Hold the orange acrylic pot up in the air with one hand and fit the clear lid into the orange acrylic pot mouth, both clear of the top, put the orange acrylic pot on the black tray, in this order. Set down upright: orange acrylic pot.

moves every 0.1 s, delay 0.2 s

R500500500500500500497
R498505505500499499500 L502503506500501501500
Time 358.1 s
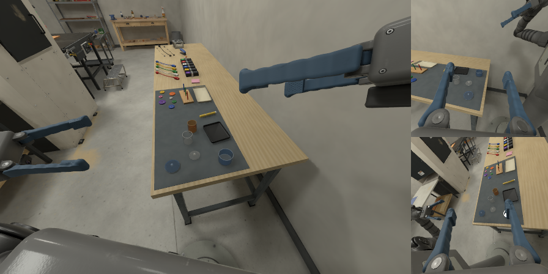C546 R529530309443550565582532547124e630549284 L430562305590513542541512410124e387627240

R494512513499499498490 L506508515499502502494
R488523525499497496500 L511516529498505504500
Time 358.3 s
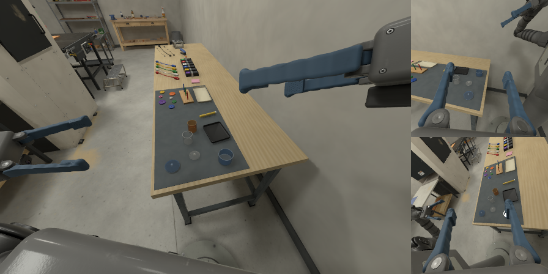C546 R529531309443550565582532547124e630549284 L431562305590513542541512410124e387627240

R481534536498496495489 L517524544498507506496
R477543543498495493500 L520530554497508507500
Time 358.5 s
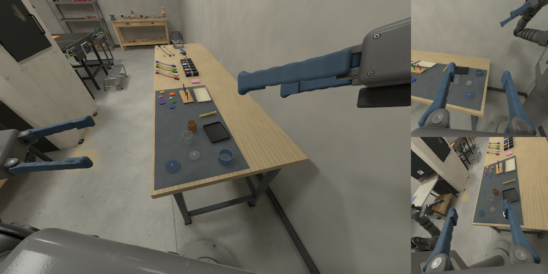C546 R528533312443551564582531548114e629551285 L432564309590515540539512409118e386626241

R475549546498494493492 L523533560497509508497
R474553546498494492500 L523534561497509508500e482479538
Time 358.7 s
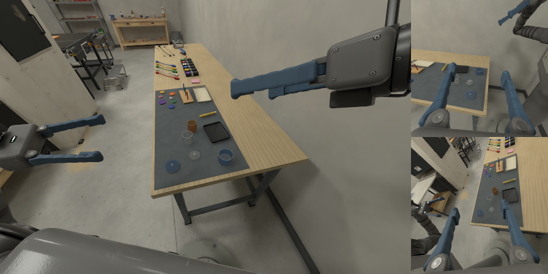C546 R525539319443554562582529550106e628555288 L435568317592518536534512407114e383624245

R474555545498494492492 L524535561497509509496e483477544
R474557543498494491500 L524535562497508509500e486476548
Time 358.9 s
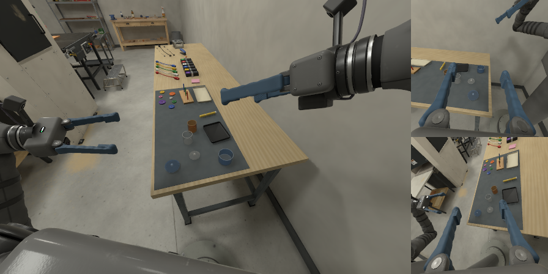C546 R520547326443557559581526552098e625559290 L439574326593523530528512405111e380620250

R474558541498493491491 L523535562497508509496e489474551
R474559538498493491500 L523535562497508509500e494473555
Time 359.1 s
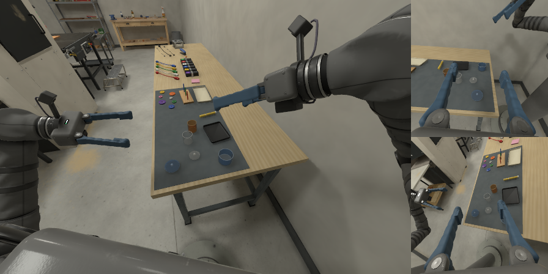C546 R516556333444561557581523555090e622563292 L442579336593527524522511403107e377617258

R474561536498493491491 L523535563497509509496e500473558
R474563532498493490500 L523535563497509509500e507474561
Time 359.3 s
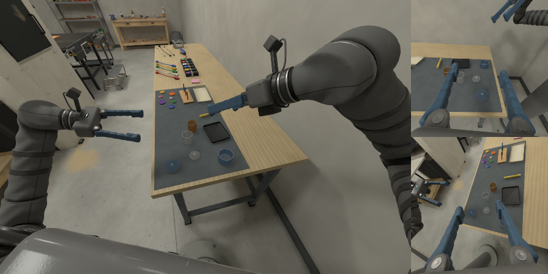C546 R512565339445564554579519558082e619567294 L446584345593532519516510402103e376612266

R474565529498492490490 L523534563497508509496e515475563
R474567524497492490500 L522534562497508509500e522477564
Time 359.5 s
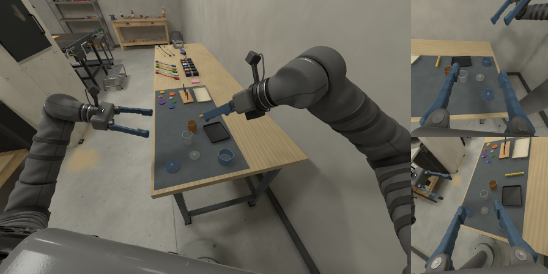C546 R508575345447568551578516560073e615570297 L450590355592536513510509401099e376608276

R475569521497492490490 L522534562497508509496e530477564
R476570516497492489500 L523534562497509509500
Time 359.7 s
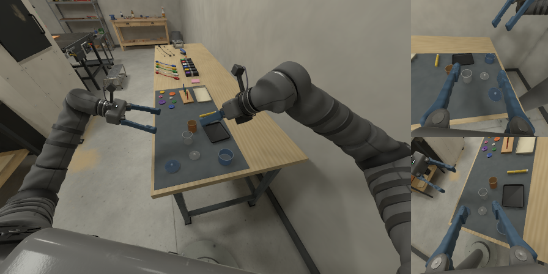C546 R504585349448572547576513564063e611573298 L453595365591541507505507400095e379604286

R477571511498492489490 L523533563497509509496
R478570506498492489500 L524534562498509509500
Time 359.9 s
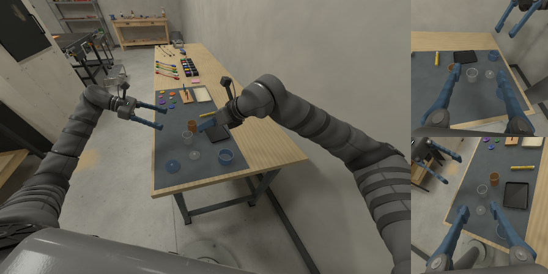C546 R500596352451575543574510567053e607577300 L457601375589545502499505400091e384601296

R479570501498492489500 L524534561498508509500
R481564497497493490495 L525536554498507508500
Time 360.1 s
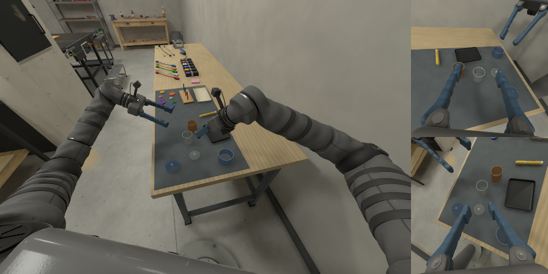C546 R496607353454579540571506570044e603580301 L460606384587548496493503400088e392595307

R484557494498493492500 L526540546498506507500
R488544493498495494500 L525540532499505506500
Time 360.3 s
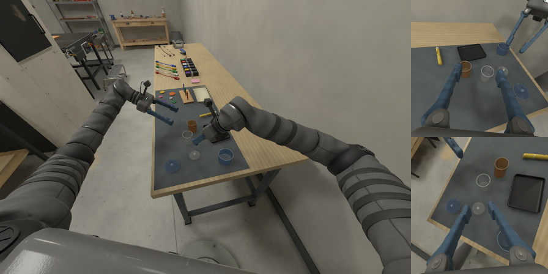C546 R493618353457582537568503573039e599582302 L464612394585552491488502401088e401589317

R492531495499496495500 L522537518
R495520496499498497497 L517529507
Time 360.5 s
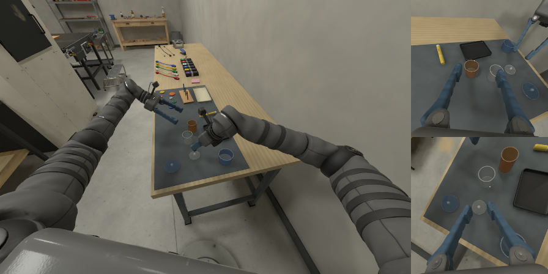C546 R491626352459584535566501575039e596585303 L468618400583554487485500401088e412583324

R497512497 L511521502
R498507498500499499500 L507513501
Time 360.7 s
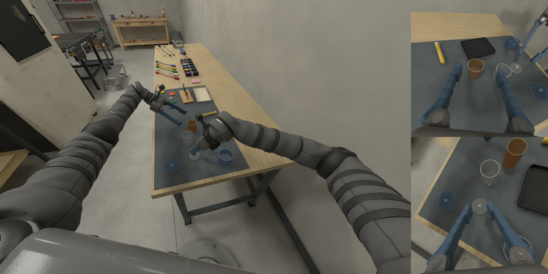C546 R490630351460585533565500576036e594586303 L471624401582555486484500401088e417582327

L504507500
hold
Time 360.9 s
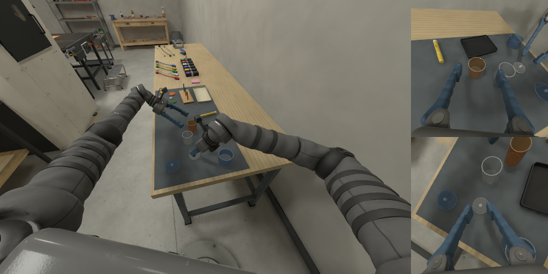C546 R490632351460586533565500576036e594587303 L473626401582556486484500401088e419583327

L501502500
hold
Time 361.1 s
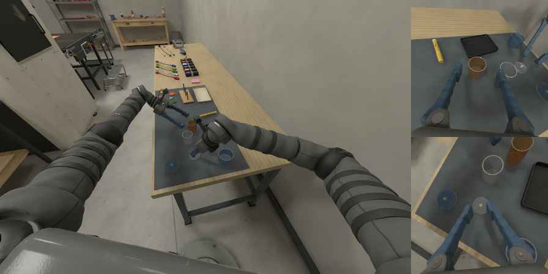C546 R489632351461586533564500577036e594587303 L473627401582556487484500401088e419583327

hold
L501500500
hold
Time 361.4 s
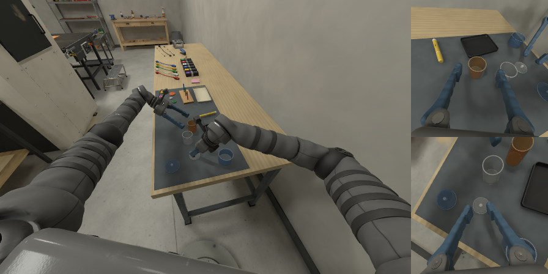C546 R489632351461586533564500577036e594586303 L473627401582556487484500401088e419583327

hold
R497507504500500500493 L506507501500500500495
R494515507500500500487e491511499 L513515501500500500488
R491521510 L522524501
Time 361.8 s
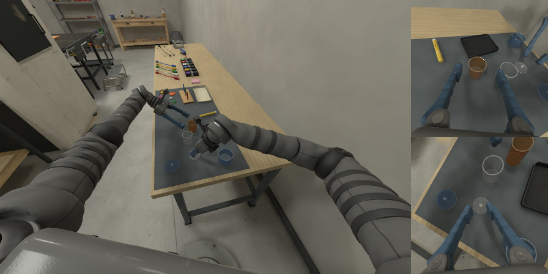C546 R489632351461586533564500577036e594587303 L473627401582556487484500401088e419583327

R490523510500500500485 L526529501500500500489
R491519508 L525526500
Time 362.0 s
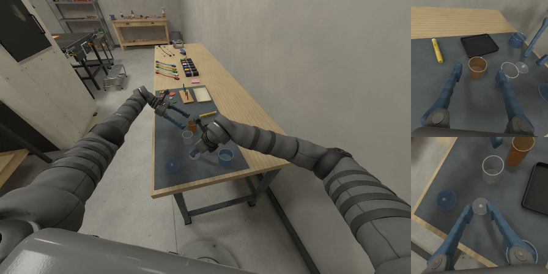C546 R488634352461586533564500577036e592589303 L475630402582556487484500401076e422584327

R493515506 L521520499
R496509504 L515512499
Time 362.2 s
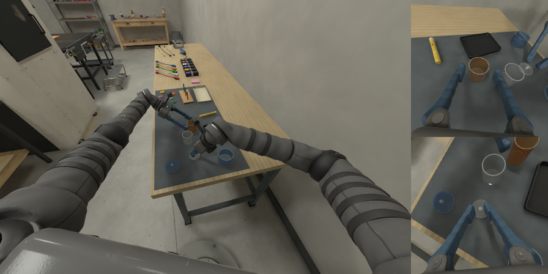C546 R487638354461586533564500577021e590591303 L480634401582556487484500401071e426585328

R498506503 L510507499
hold
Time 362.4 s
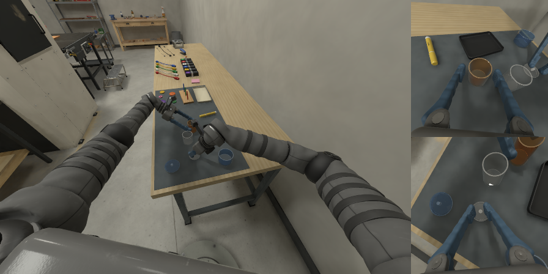C546 R486640354461586533564500577021e588592303 L483637401582556487484500401071e428586328

L502502500
R499500500
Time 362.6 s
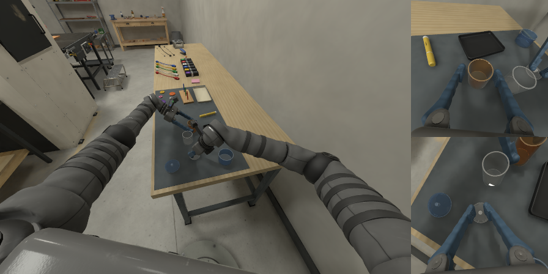C546 R485641355461586533564500577021e588592303 L485638401582556487484500401071e429586328

R499500500500501500479 L500501500500500500460
L500500500500500500460
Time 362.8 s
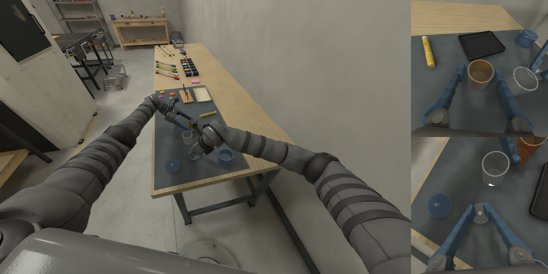C546 R485641355461586533564500577021e588592303 L485639401582556487484500401071e429586328

L500500500500500500460
L500500500500500500460
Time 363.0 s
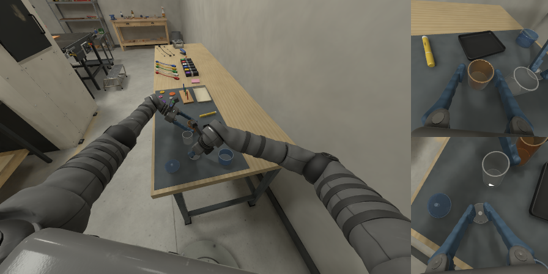C546 R485641355461586533564500577021e588592303 L485639401582556487484500401071e429586328

L500500500500500500490
L500500500500500500490
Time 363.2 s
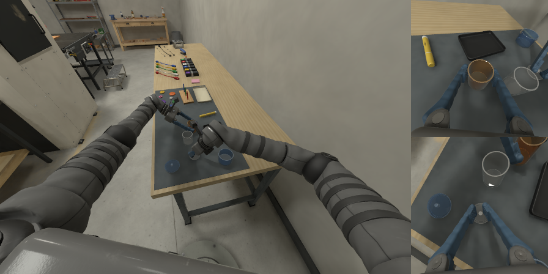C546 R485641355461586533565500576009e588592303 L485639401582556487484500401053e429586328

L500500500500500500490
hold
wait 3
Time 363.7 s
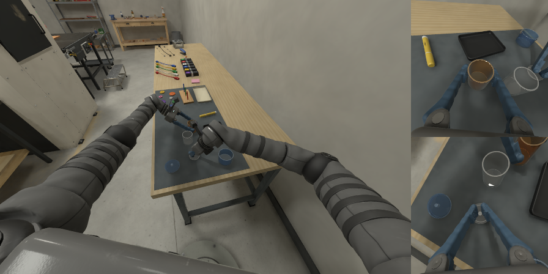C546 R485641355461586533565500576008e588592303 L485639401582556487484500401053e429586328

hold
R500489500 L500489500
R500477500 L500479499500499500500
R500462500 L503467494500497500500e470517487
R500453499 L506462488500496500500e463525480
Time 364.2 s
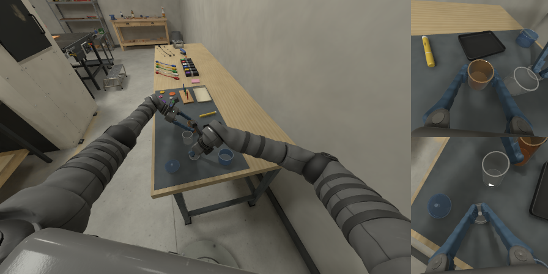C546 R485640355461586533565500576008e588591303 L485638401582556487484500401053e427587327

R500447500 L509462480500493500500e461532474
R500445500 L512466470500490499500
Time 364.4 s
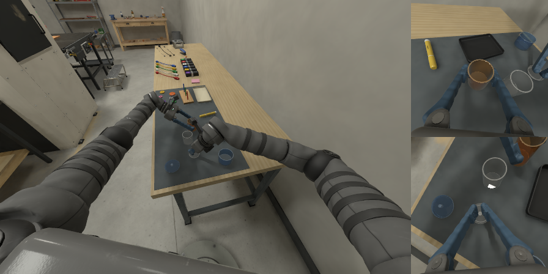C546 R485634355461586534565500576008e588587305 L485632400582556488485500401053e422590325

R500443500 L516472461500487499500
R501439501 L520477453500484498500
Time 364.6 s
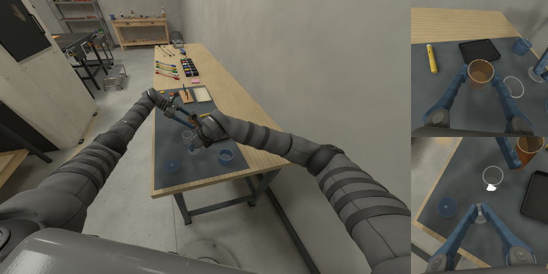C546 R485626355461586534565500576008e589582307 L487626398582557491489500401053e415595320

R501434502 L523480447500482499500e473548451
R505435510 L522483447500482498500
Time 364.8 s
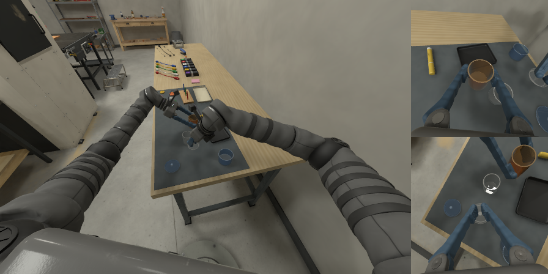C546 R485617355461586534565500576008e588576308 L489622392582557498497500400053e409603313

R510442521 L520485451500484498500
R516462534 L515488463499488498500
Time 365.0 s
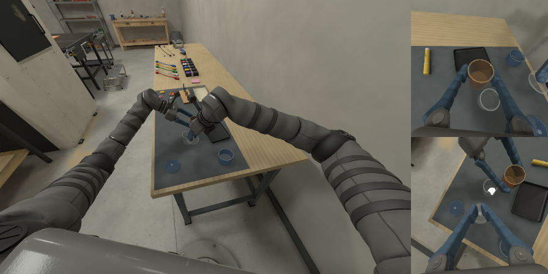C546 R485606355461586534565500576008e588569310 L493620383582557506507501400053e406610305

R520484543e501492501 L511492474499492499500
R519503540 L507495485
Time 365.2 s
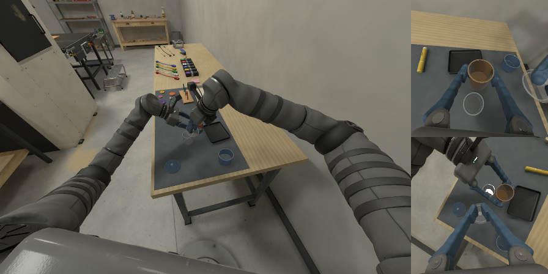C546 R487597359461586533565500576008e588563311 L496617376581556514517501401053e404615300

R514513530 L504498492500498500500
R508515517
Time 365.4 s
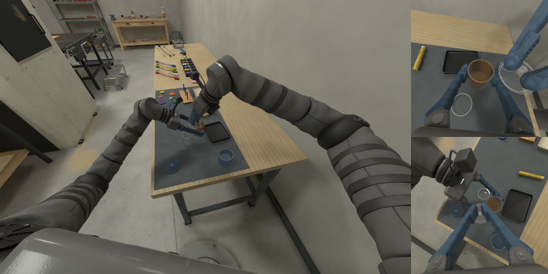C546 R490595366461586533564500576008e588563311 L497616372581556518521500402053e403616298

R504514508501500500500
R502512503
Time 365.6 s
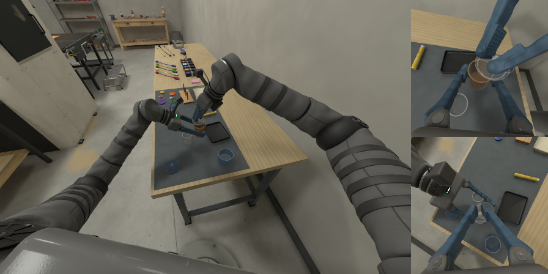C546 R492597370461586533564500577008e588565311 L498616371581556518522500402053e403617297

R501510501
R500507500
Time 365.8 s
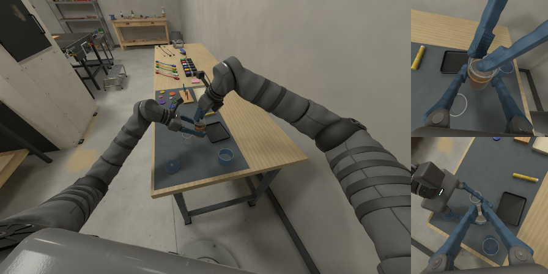C546 R493599372461586533564500576008e588566310 L498616371581556519522500403053e403617297

R500505500
hold
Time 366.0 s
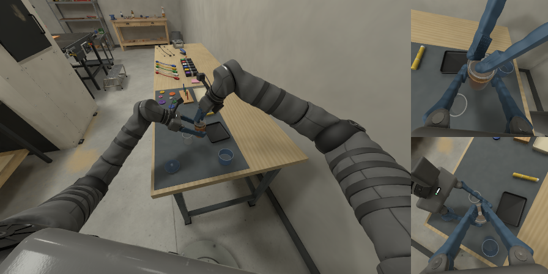C546 R493601372461586533564500577008e588567310 L498616371581556519522500402053e403617297

hold
hold
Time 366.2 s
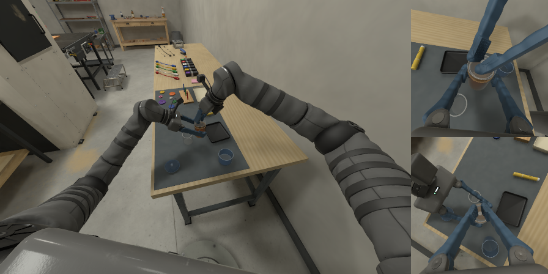C546 R493601372461586533564500577008e589567310 L498616371581556519522500402053e403617297

hold
R500501500
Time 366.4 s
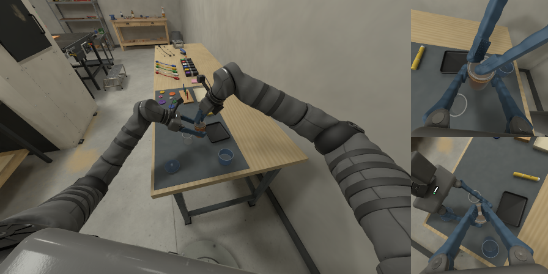C546 R493602372461586533564500577008e589567310 L498616371581556518522500402053e403617297

R499502499
R499504499
R499504500
R500505500
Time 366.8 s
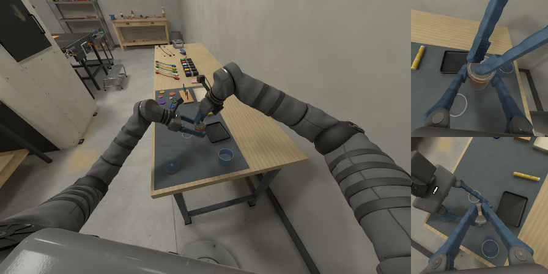C546 R493602372461586533564500576008e589568310 L498616371581556519522500402053e403617297

R500504500
R500505500
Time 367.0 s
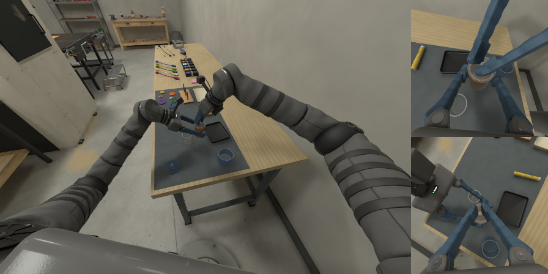C546 R493603372461586533564500576008e588568310 L498616371581556519522500402053e403617297

R500504500
R500505500
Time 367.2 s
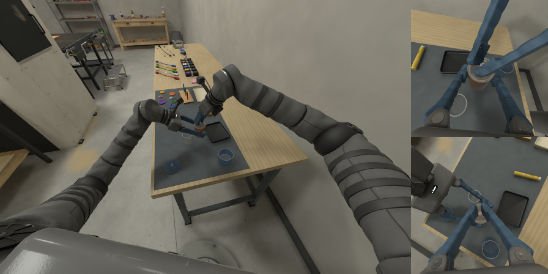C546 R493603372461586533564500577008e589569310 L498616371581556519522500402053e403617297

R500504500
R500505500
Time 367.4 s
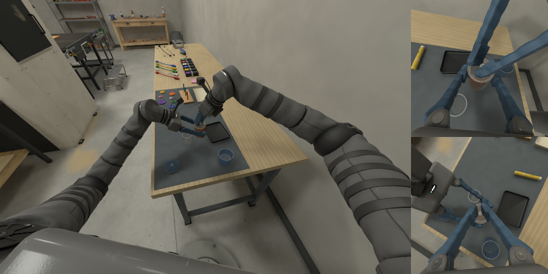C546 R493604372461586533564500577008e589569310 L498616371581556519522500402053e403617297

R500505500
R500506500
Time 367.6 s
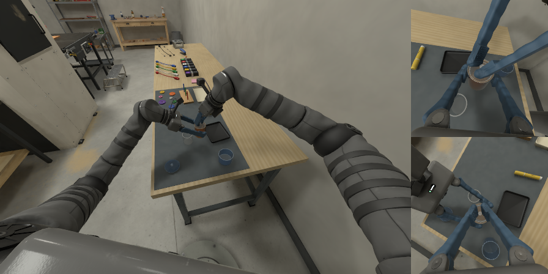C546 R493604372461586533564500577008e589569310 L498616371581556519522500402053e403617297

R500500500 L500500500
L500499500
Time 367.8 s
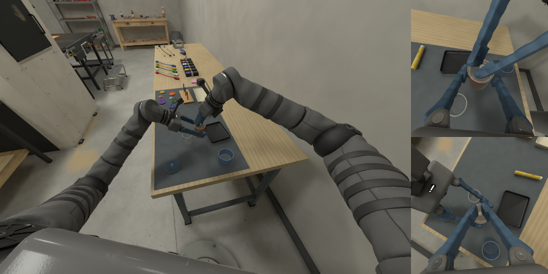C546 R493605372461586533564500577008e589569310 L498616371581556518522500402053e403617297

hold
hold
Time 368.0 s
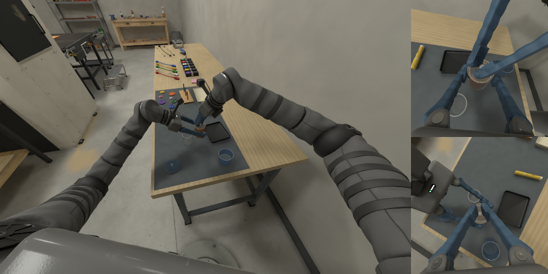C546 R493605372461586533564500577008e589569310 L498616371581556518522500402052e403617297

hold
hold
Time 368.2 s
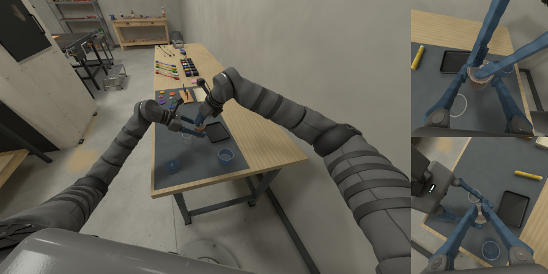C546 R493605372461586533564500577008e589569310 L498616371581556518522500402052e403617297

R500500500500500500518
hold
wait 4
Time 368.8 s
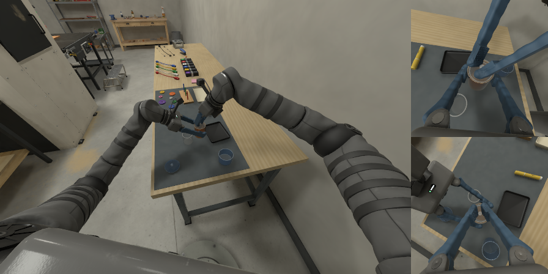C546 R493605372461586533564500577010e589569310 L498616371581556519522500402052e403617297

R501498499
R502491498
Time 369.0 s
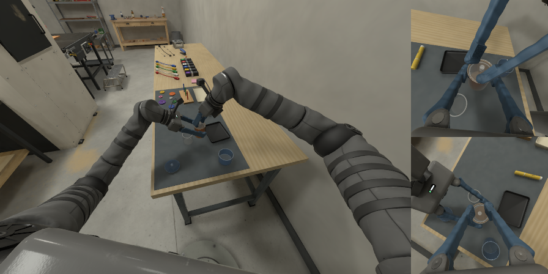C546 R493605372461586533564500577026e589569310 L498616371581556519522500402052e403617297

R507482496500500500506
R518473494
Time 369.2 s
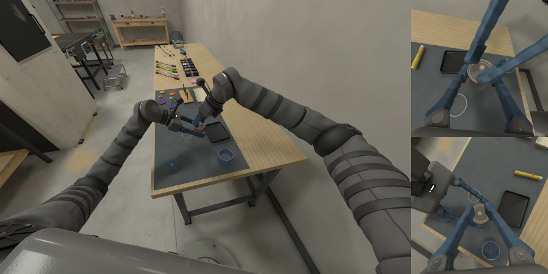C546 R493604371461586533564500577027e589569310 L498616371581556519522500402052e403617297

R531470493500500500504 L501501501500501500500
R545474492 L505503505500503500500
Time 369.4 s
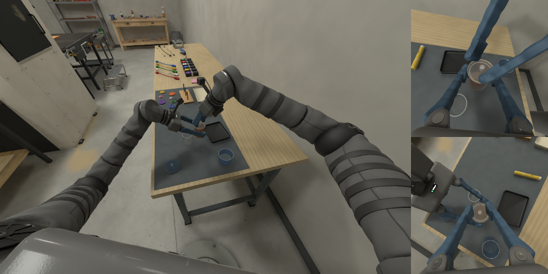C546 R494602371461586533564500576033e590567310 L498616371581556518522500402052e403617297

R553482492 L512506512500507500500
R553489493 L521511521500512500500
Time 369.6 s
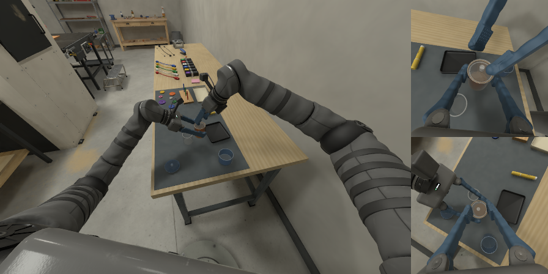C546 R499597370461586534565499576036e596564308 L498616371581556518522500402052e403617297

R548493494499500500504 L529515529500516500500
R537495496 L534519535500519500500
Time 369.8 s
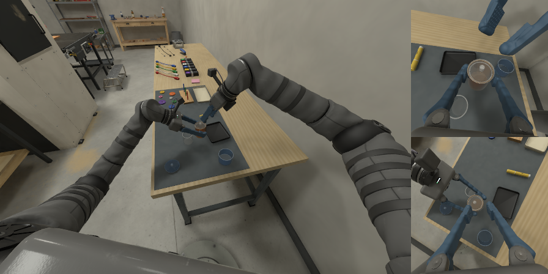C546 R507594368461586534565499576036e603563305 L500617373582556515518500402052e406615301

R526497497 L536521538501519501500
R515498498 L536522538501516501500
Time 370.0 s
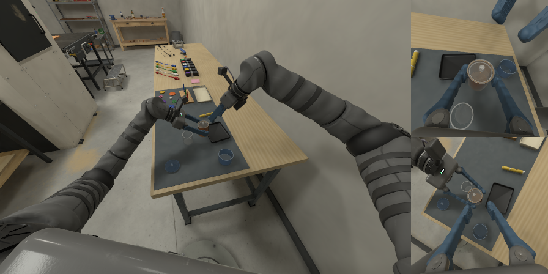C546 R515593368461586534565500576040e608563302 L505620377583556507509500400052e412612308

R507499499 L534522536501511501500
L528520530501506501500
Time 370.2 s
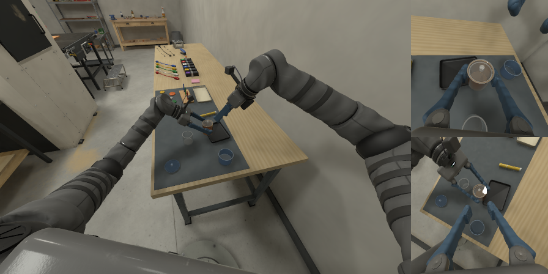C546 R519592367461586533565500576040e610563301 L511623383583556497497500400052e420606315

L522517523
L515513516
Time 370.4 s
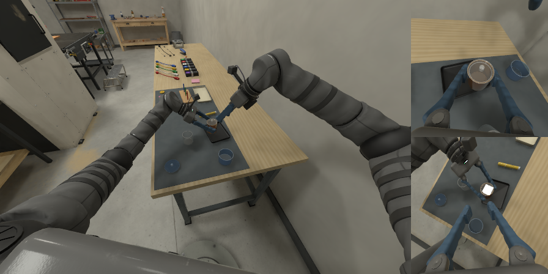C546 R520592367461586533565500576040e611563300 L516626389583556492490500400052e428601320

L509509511
L505505506
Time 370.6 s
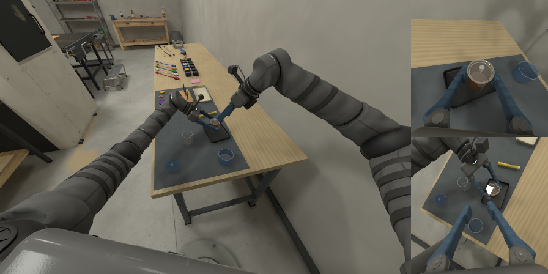C546 R520592367461586533565500576040e611562301 L519629392582556491489500401052e433599322

hold
hold
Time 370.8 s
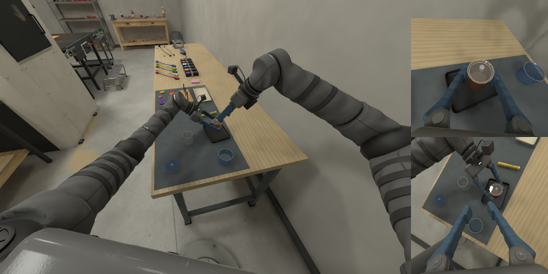C546 R520592367461586533565500576040e611562301 L521630394582556491489500401052e435598323

hold
hold
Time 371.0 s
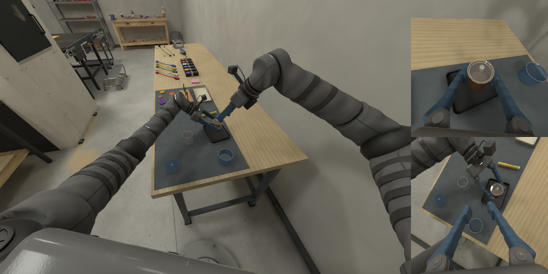C546 R520592367461586533565500576040e611562301 L521631394582556492490501401052e435598323

L500508501
L500515502
L500519502
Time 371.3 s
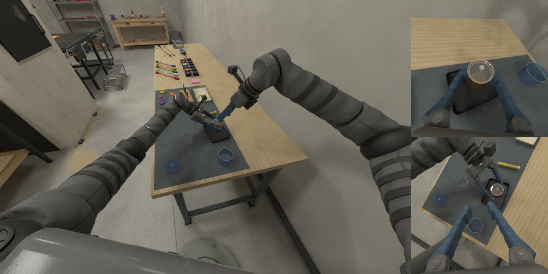C546 R520592367461586533565500576040e611563301 L521631394582556492490501401052e435598323

L500518502
L500513501500500500500
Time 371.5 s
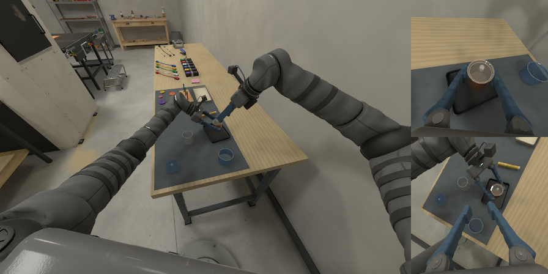C546 R520592367461586533565500576040e611563301 L521634395582556492489501401052e436599323

L500509500500500500528
L500505500
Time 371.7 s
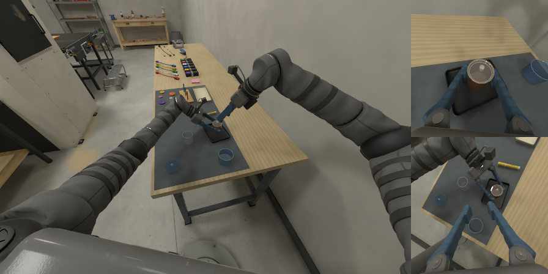C546 R520592367461586533565500576040e611563301 L521636395582556492489501401052e437599323

hold
L500502500
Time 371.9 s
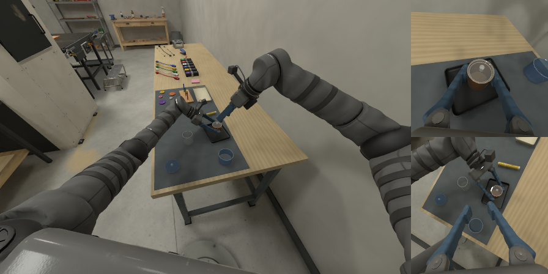C546 R520592367461586533565500576040e611563301 L521638395582556491489500401052e437599323

hold
hold
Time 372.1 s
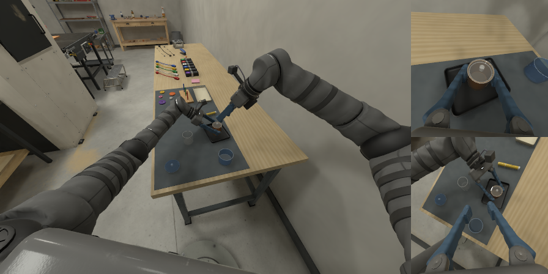C546 R520592367461586533565500576040e611563301 L521638395582556492489501401061e437599323

hold
hold
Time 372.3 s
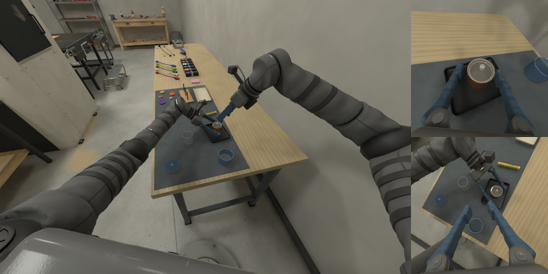C546 R520592367461586533565500576040e611563301 L521638395582556492489500401080e437599323

L493493501e497500500
L484484502500500500506e490498500
L472471503
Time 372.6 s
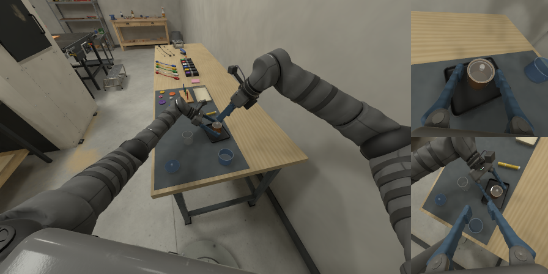C546 R520592367461586533565500576040e611563301 L521638395582556491489500401080e437599323

L464460504500500500509
L462454504
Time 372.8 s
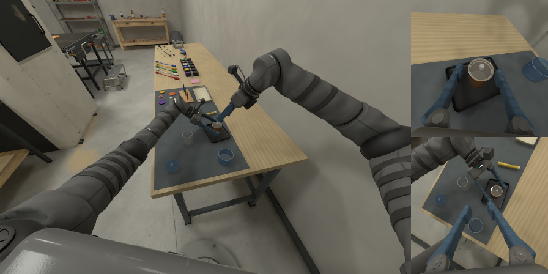C546 R520592367461586533565500576040e611563301 L517634396582556492490501401080e435599323

L466454504500500500503
L473462503
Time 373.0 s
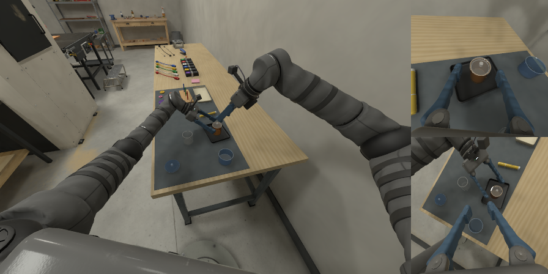C546 R520592367461586533565500576040e611563301 L511627396582556492490501401089e430597323

L481472502
L489484500499501499500
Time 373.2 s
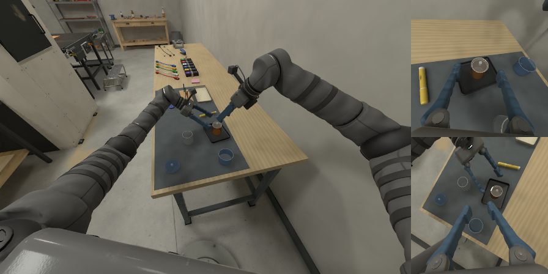C546 R520592367461586533565500576040e611563301 L507620397582557492490501401090e426594324

hold
L499497500
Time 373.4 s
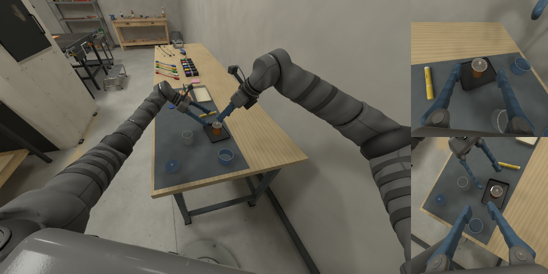C546 R520592367461586533565500576040e611563301 L504617397582556492490501401090e424593324

hold
hold
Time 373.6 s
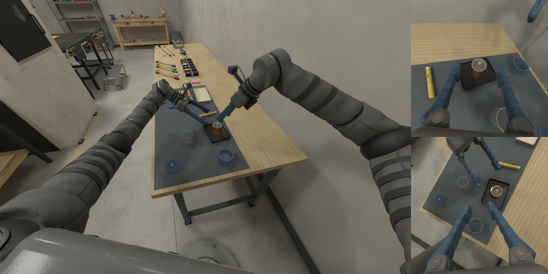C546 R520592367461586533565500576040e611563301 L504616397583556491489500401090e424592324

hold
hold
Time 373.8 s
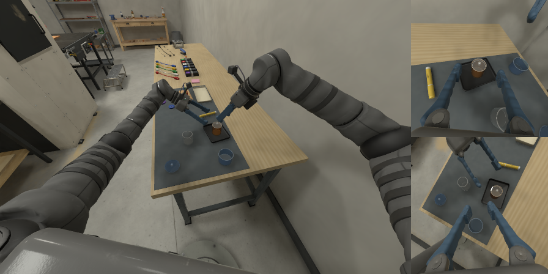C546 R520592367461586533565500576040e611563301 L504616397583556491489500401090e424592324

L500500500
hold
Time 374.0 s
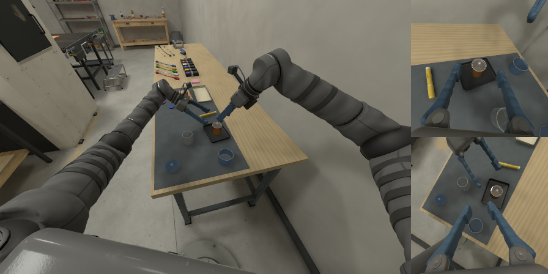C546 R520592367461586533565500576040e611563301 L504616397583556491489500401090e424592324

hold
hold
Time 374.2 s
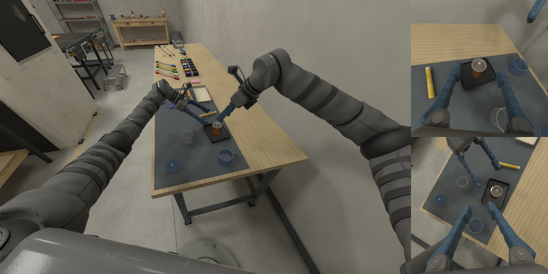C546 R520592367461586533565500576040e611563301 L504616397583556491489500401090e424592324

hold
hold
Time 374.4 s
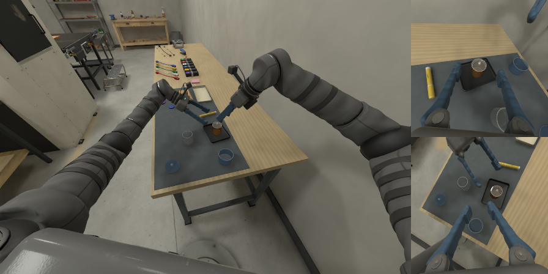C546 R520592367461586533565500576040e611563301 L504616397583556491489500401090e424592324

done
